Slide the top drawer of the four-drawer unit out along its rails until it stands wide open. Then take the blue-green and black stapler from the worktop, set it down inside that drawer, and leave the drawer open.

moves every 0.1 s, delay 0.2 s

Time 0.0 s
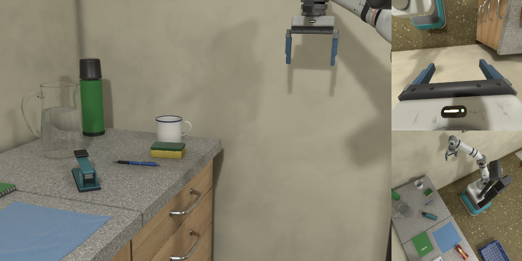C514 R583529552500600500406500534110e623516482

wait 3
Re502495497
Re503491495
Re503489495
R500501500e503489495
Re504487494
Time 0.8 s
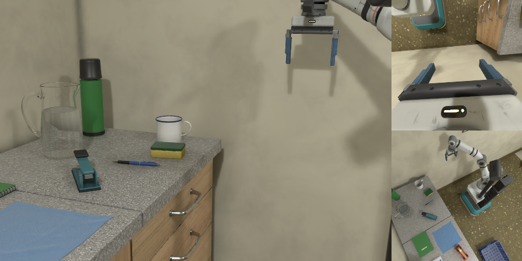C514 R583529552500600500406500534110e624514481

Re504484493
Re504483493
Re504482493
Re504481493
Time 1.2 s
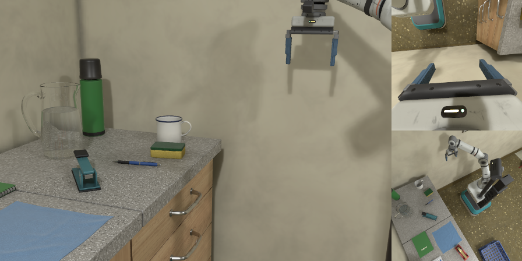C514 R583529552500600500406500534110e625508479

Re504479493
Re504478494
Re504478494
Re503478494
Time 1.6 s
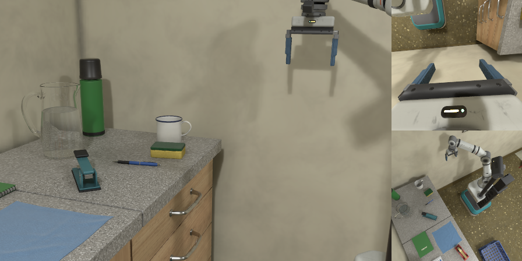C514 R583529552500600500406500534110e627500476

Re503478495
Re503478496
Re502478496
Re502478496
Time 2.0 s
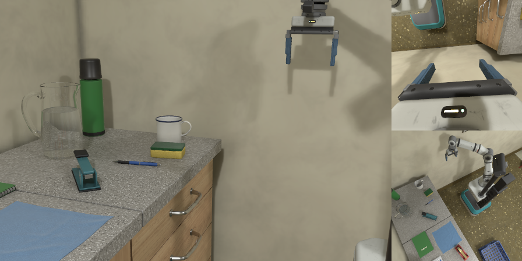C514 R583529552500600500406500534110e628490473

Re502478497
Re501478498
Re501478498
Re501478499
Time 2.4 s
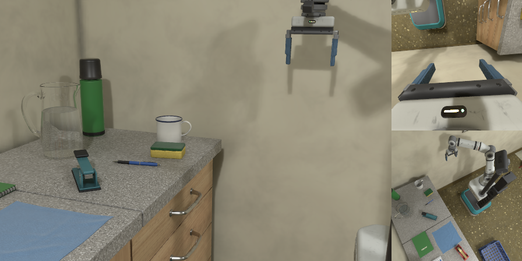C514 R583529552500600500406500534110e629481472

Re501478499
Re500479500
Re500480500
Re500480500
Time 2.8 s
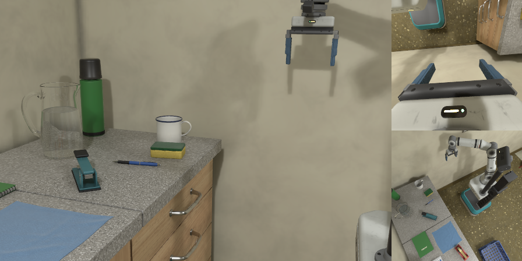C514 R583529552500600500406500534110e630471472

Re500480501
Re499480501
Re499480501
Re499480502
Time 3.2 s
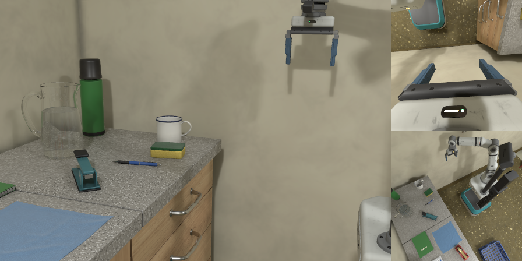C514 R583529552500600500406500534110e629463472

Re499480502
Re499483502
R500499500e499487502
Re499490501
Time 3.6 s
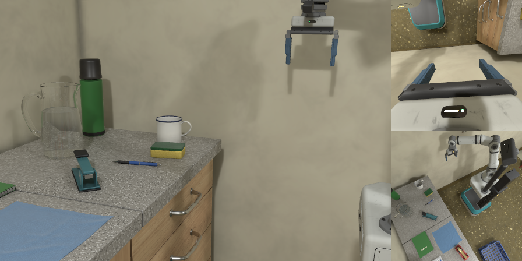C514 R583529552500600500406500534110e629454473

Re499491501
hold
Re500494501
R500499500
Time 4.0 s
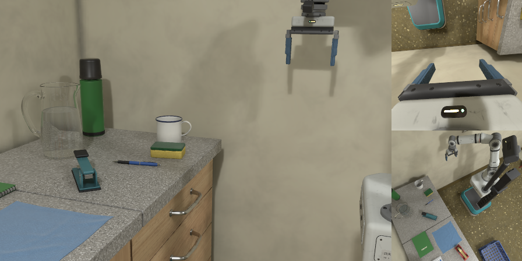C514 R583529552500600500406500534110e628449474

hold
hold
hold
R495506499499499503497
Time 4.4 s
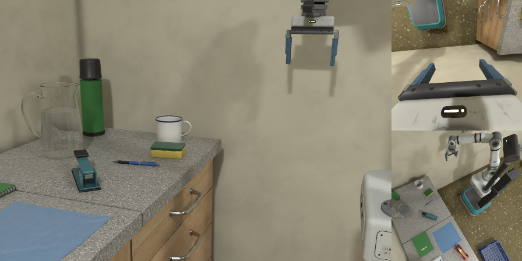C514 R583529552500600500406500534110e628448474

R488515498498498506500
R480527497497497510492
R473536495495495513486
R469541495495495515500
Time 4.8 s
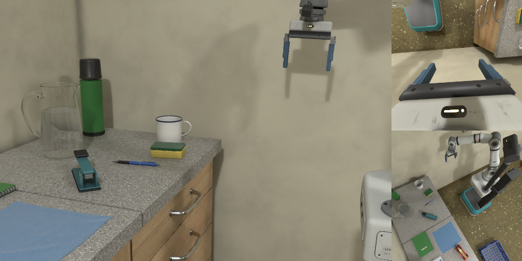C514 R579534552494600498405495532103e628448475

R466544495495495517492
R466545494495495517500
R467544494495495517492
R467544494496495516500
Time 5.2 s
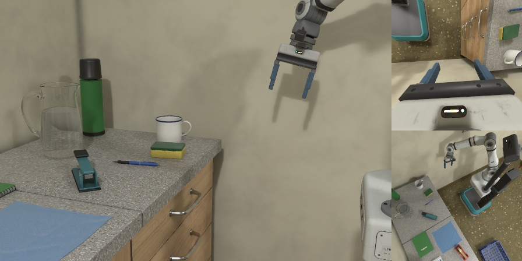C514 R565552549472595490407476526085e623452483

R467544494496496516492
R466544493496496516500
R466543494497496516493
R467543494498497516500
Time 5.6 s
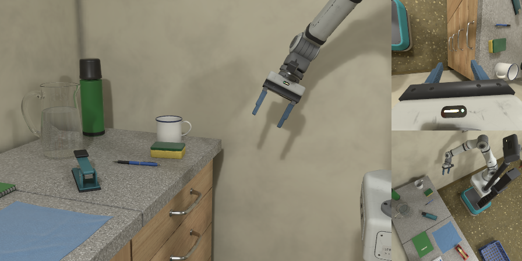C514 R553569547454587482412458522069e616460495

R467543494498497516492
R467543494498497517500
R468544494499498517492
R468543493500499517500
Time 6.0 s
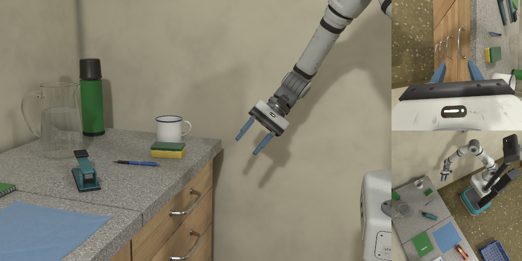C514 R539588545437574476422440520054e607473508

R468542493500499517497
R470540493500499516500
R474536494501500514500
R481525495501501511500
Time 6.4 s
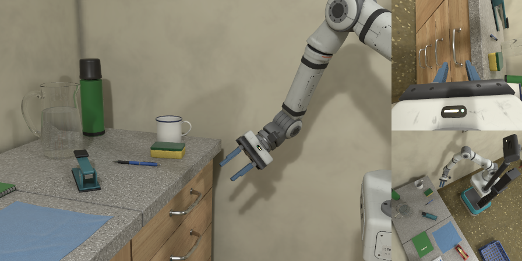C514 R523609542420554473441422518043e596493519

R488515497501501508500
R494507499
hold
hold
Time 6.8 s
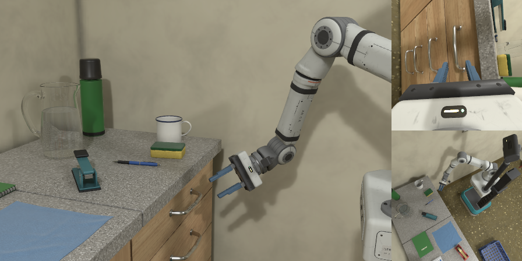C514 R516619540413542474453414517043e590509523

hold
R495502497500500500497
R488506494500499500494
R480511491
R475513490500500500494
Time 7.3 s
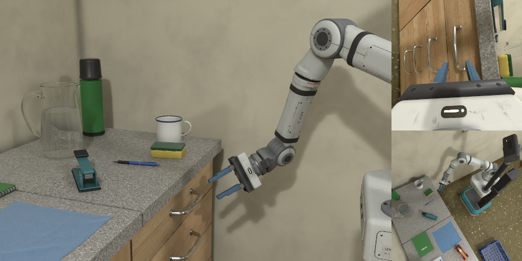C514 R515619540413542474453414517041e589510523

R476512490
R480510491500500500492
R484507494
R488505496
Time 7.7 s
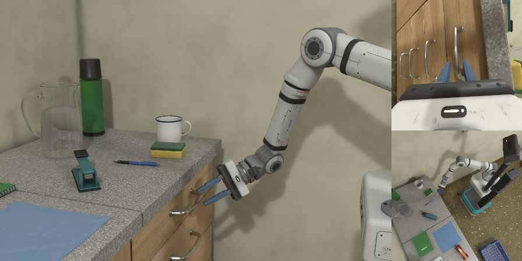C514 R505624536413542473453414517031e582516520

R494502498
hold
hold
R500500500500501500478
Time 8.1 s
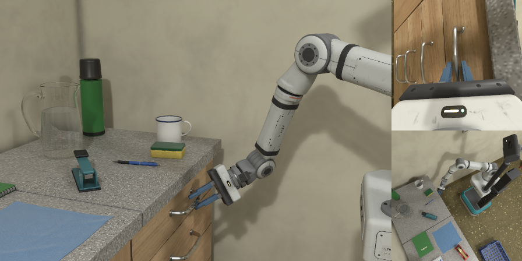C514 R500627534413542473453414517022e579519518

hold
hold
hold
hold
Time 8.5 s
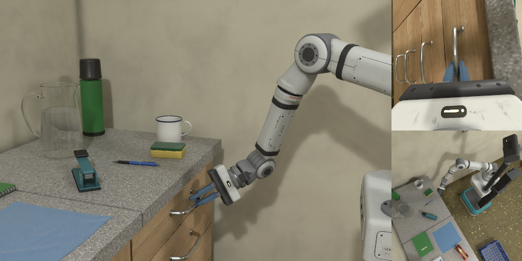C514 R500627534413542474453414517012e579519518

hold
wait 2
R508500497
R517500494
R530500489
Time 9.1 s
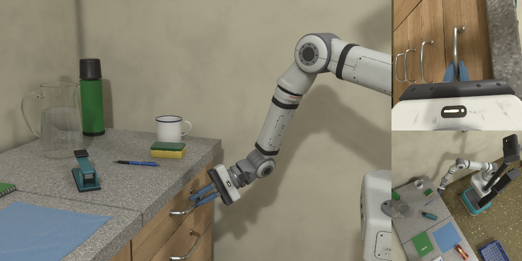C514 R500627534413543474452413516011e579518518

R542500485
R548500483
R548500483
R548500483
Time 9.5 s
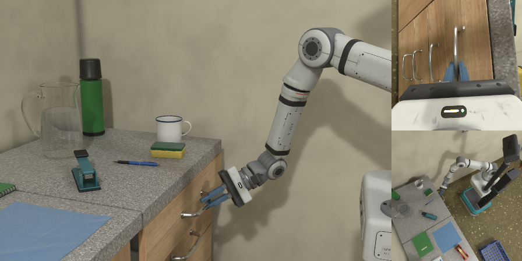C514 R510627530413543474453413515011e582514519

R549500483
R548500483
R548500483
R549500483
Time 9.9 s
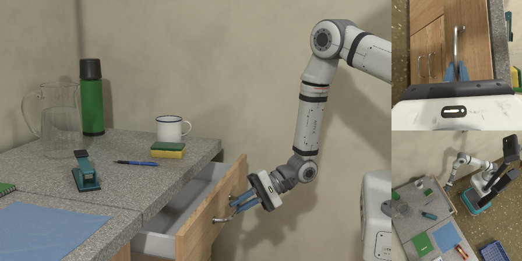C514 R531627523413543475453413515011e591510524

R549500483
R548500483
R548500483
R548500483
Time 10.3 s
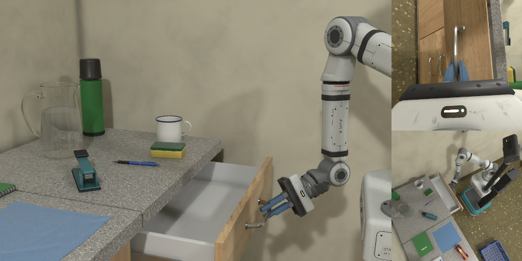C514 R551627515413543474453413515011e602508530

R548500482
R548500483
R548500482
R547500483
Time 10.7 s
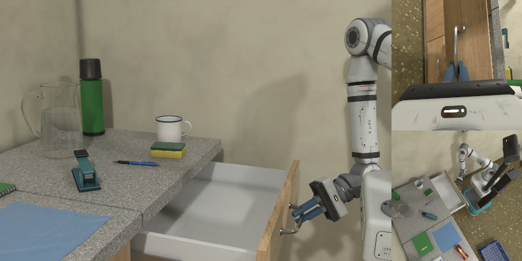C514 R569627509413543474453413515011e618509537

R545500483
R539500486
R531500488
R522500491
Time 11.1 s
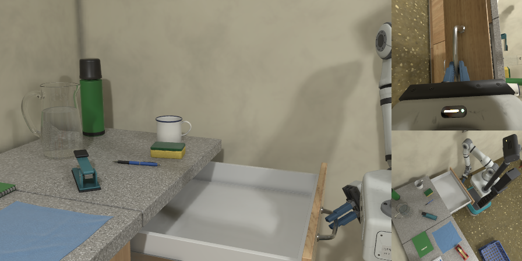C514 R591627501414543474452413515011e641512541

R516500493
R509500496
hold
hold
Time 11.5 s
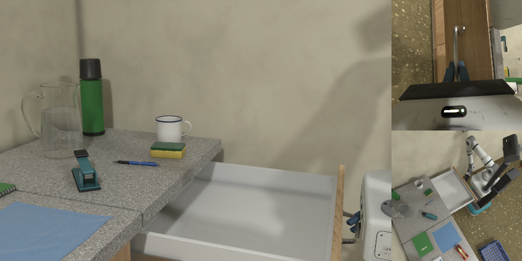C514 R601627497414543474452413515011e656513541

R500500499498501501519
hold
hold
hold
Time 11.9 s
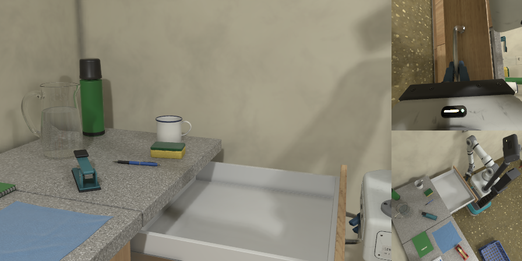C514 R603627497413543474453413515011e657513541

hold
hold
R501499500500500500506
R507496502
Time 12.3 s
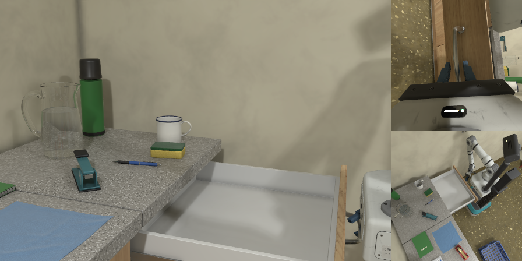C514 R603627496413542474453413517030e658514541

R515492505
R523488508
R524482509500499499500
R514470508501497497500
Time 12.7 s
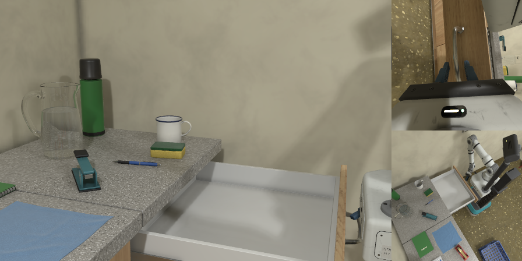C514 R606625497413542474453413517036e662512540

R500458506502495495500
R484454503502495494500
R472457501503495494503
R462463500504495495500
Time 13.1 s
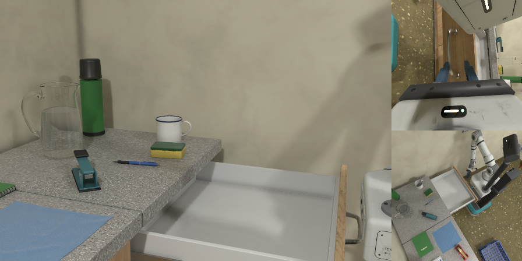C514 R613615500415545472450415515036e664493531

R456468499505495496503
R453475500506496496500
R450482500507498496503
R448487500508499496500
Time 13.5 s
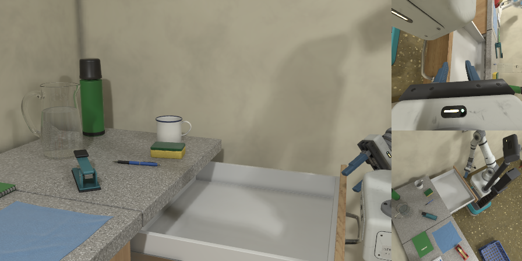C514 R597596501423555468441420505042e642471516

R447489500508500496500
R446491500509501496500
R446493499510502497505
R446493499510502497500
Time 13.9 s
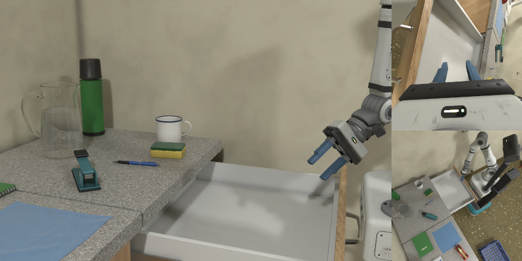C514 R575589501428564473435424495045e624461500

R446493499510502497503
R445494499511502497500
R445495498511503497503
R446494498510503497500
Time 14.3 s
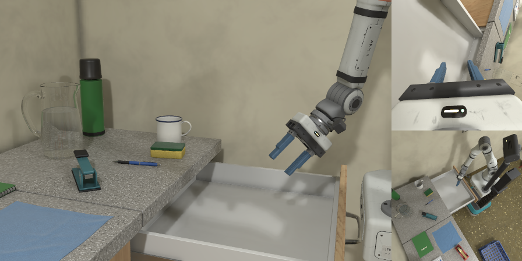C514 R551586501431571484431429485053e611457486

R446494498510503496500
R446494499511503496500
R445494498511503497505
R446493498510503497500
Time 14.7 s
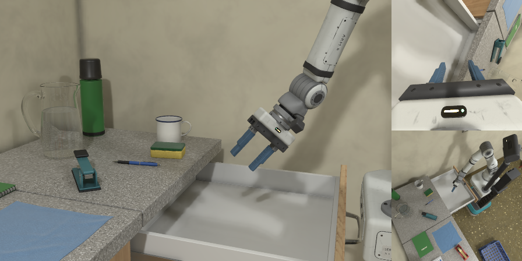C514 R531584500434575496427435479056e602457476

R446493498510503496503
R446493498509503496500
R446493497509502496500
R446492498509502496500
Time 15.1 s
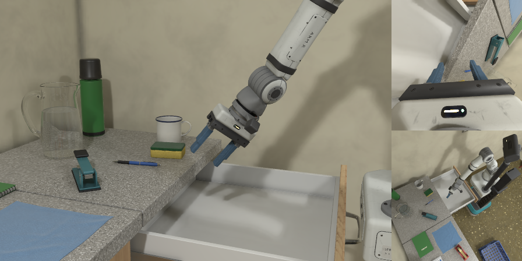C514 R504581499440579512422444472064e591461469

R445491499509503496505
R445491498508502496500
R446491497508502496500
R446491498509502496500
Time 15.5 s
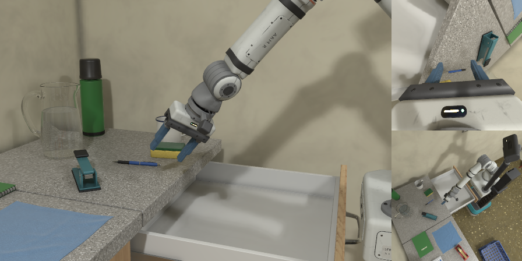C514 R481578498445580525417454468069e579468464

R447491498509502496500
R449492497508502497500
R454493497507501498500
R466495499505501498500
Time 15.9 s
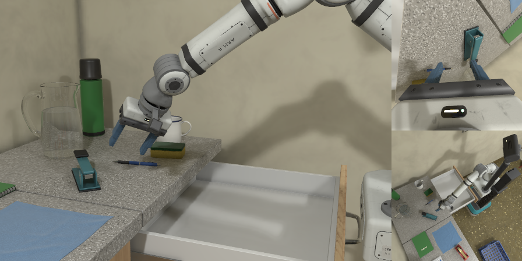C514 R460574497451580535414462466069e566482460

R479496500503501499500
R490497500
R497499500501500501500
hold
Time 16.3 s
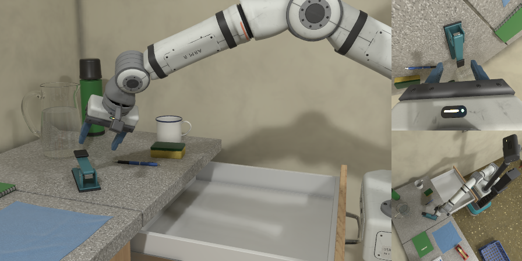C514 R442571496456579543411469465069e556497458

hold
R495505506
R489513511500500500492
R483524516
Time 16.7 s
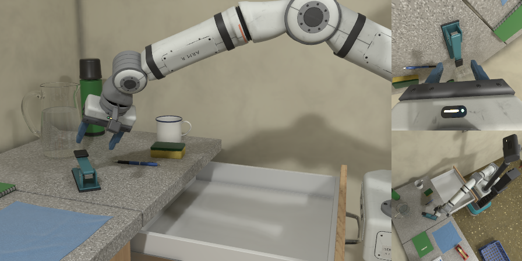C514 R441571496455578544412469465069e556497458

R480529518500500500480
R482530515
R484527511500500501477
R489521507
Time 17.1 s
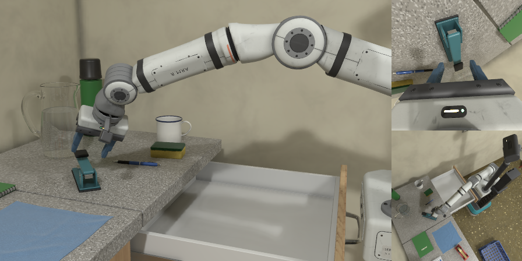C514 R435580502456578544411469465059e550512461

R493515505
R496508502501500500500
hold
hold
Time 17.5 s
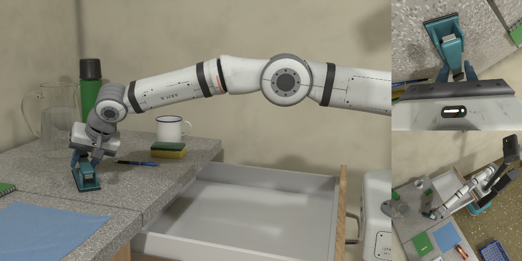C514 R430590506455578544412469465036e547529463

R500499501500500500464
R500500501
hold
hold
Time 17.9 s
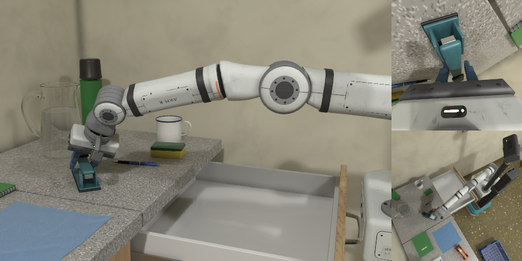C514 R430590506455578544412469465036e546532463

R500499499
R500495499
R500489499
R500480500
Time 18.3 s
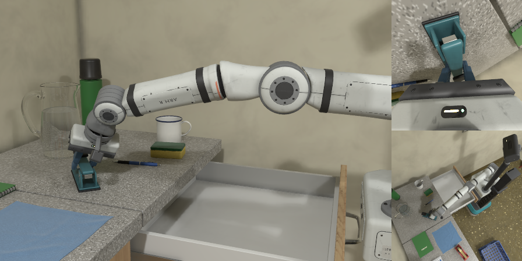C514 R430590506455578544412469465028e546531463

R500474500
R500475500
R501480500
R501488500
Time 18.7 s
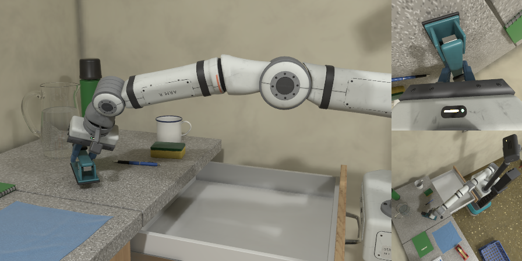C514 R429585506456578544412469465028e547529463

hold
hold
hold
R509498500
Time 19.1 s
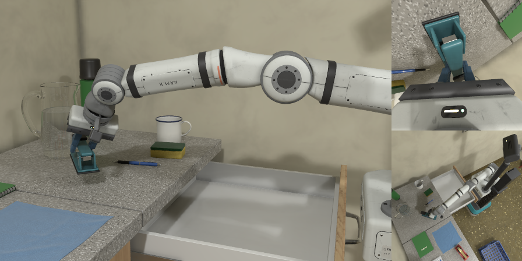C514 R430579506456578544412469465028e547526463

R520498500
R533496499500501500500
R542496499499502500500
R549497499499505500500
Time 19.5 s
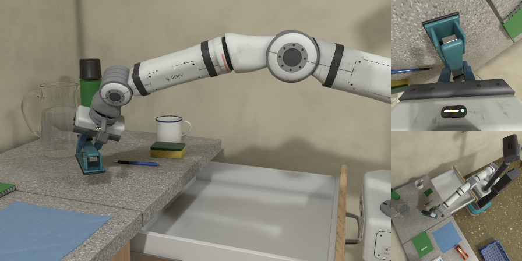C514 R433579506455578544412469465028e549516463

R555498500499507499500
R557499499500508499500
R557498500500509499500
R556498500500510499500
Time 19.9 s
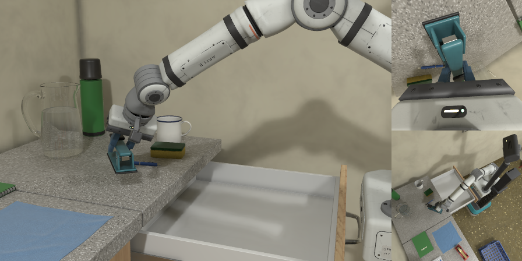C514 R453579506458578546410468470028e560491462

R556498500500510500500
R556500500500510500500
R556501500500510499500
R555506501500510499500
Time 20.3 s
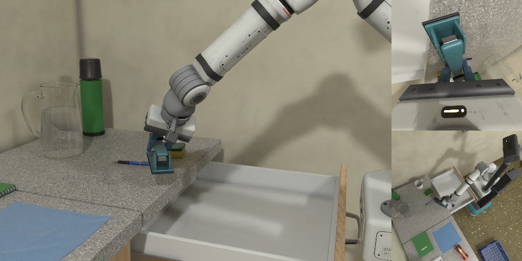C514 R477578505464578552407468483028e571476460

R554511501500510499500
R551518501500510500500
R548525500500509500500
R542534500500509499500
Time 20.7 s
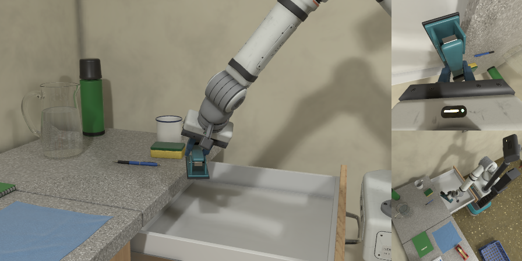C514 R504582505473578556405469498028e580467459

R536540501500509499500
R527545501500508500500
R520549500500506500500
R513548499
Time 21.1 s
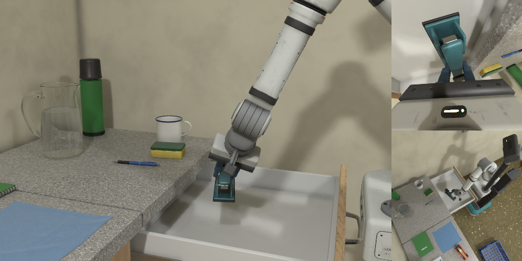C514 R520595505480578559405469509028e577469460

R507544499
R503534499
R502524499
R501515499
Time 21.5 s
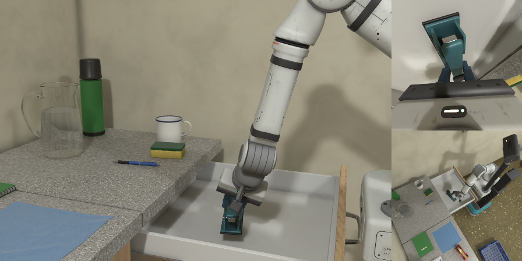C514 R526619505483578560406469514028e566483463

R500511499
R500506500
hold
hold
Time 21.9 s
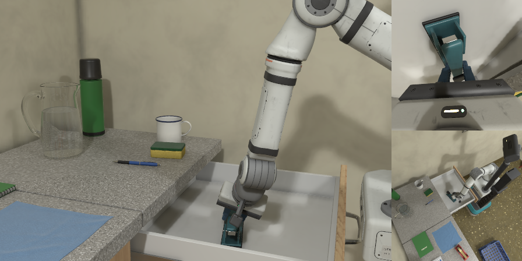C514 R526626505483578560406469514028e561490464

hold
R500500500
R500503500500501500513
hold
hold
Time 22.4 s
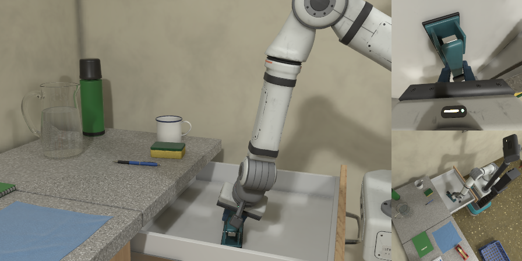C514 R526626505483578560406469514028e561490464

hold
R501498500500500500512
R503492500
R506484499500500500514
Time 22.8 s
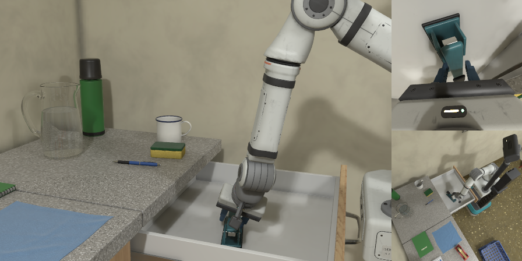C514 R526627505483578560406469514041e560491464

R510472499
R512462498500500500509
R515455498
R516453498
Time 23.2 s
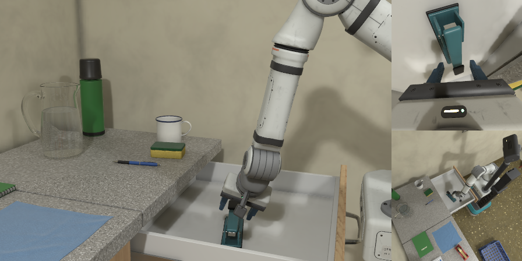C514 R528620504483578560406469514064e564485463

R515456498
R513461499
R509471499
R506481499
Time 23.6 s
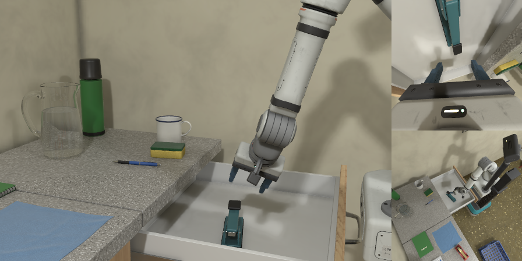C514 R535598503483578560406469514070e579468460

R503491500
hold
hold
R499500500
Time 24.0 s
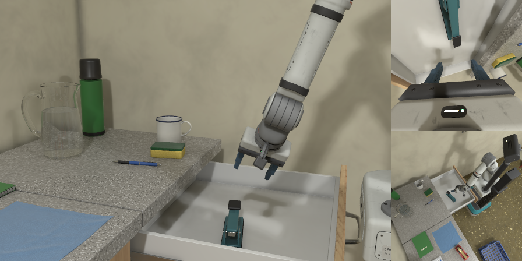C514 R538591503483578560406469514070e587461459

hold
hold
hold
hold
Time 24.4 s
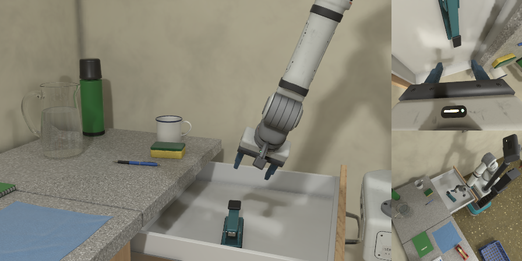C514 R537591503483578560406469514070e587461459

hold
hold
hold
hold
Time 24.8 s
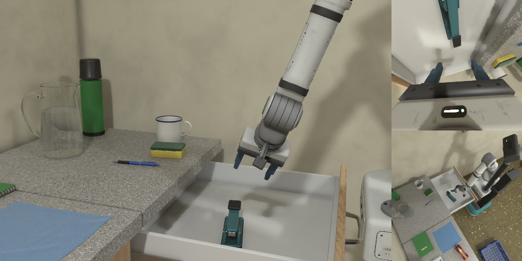C514 R537591503483578560406469514070e587461459

done
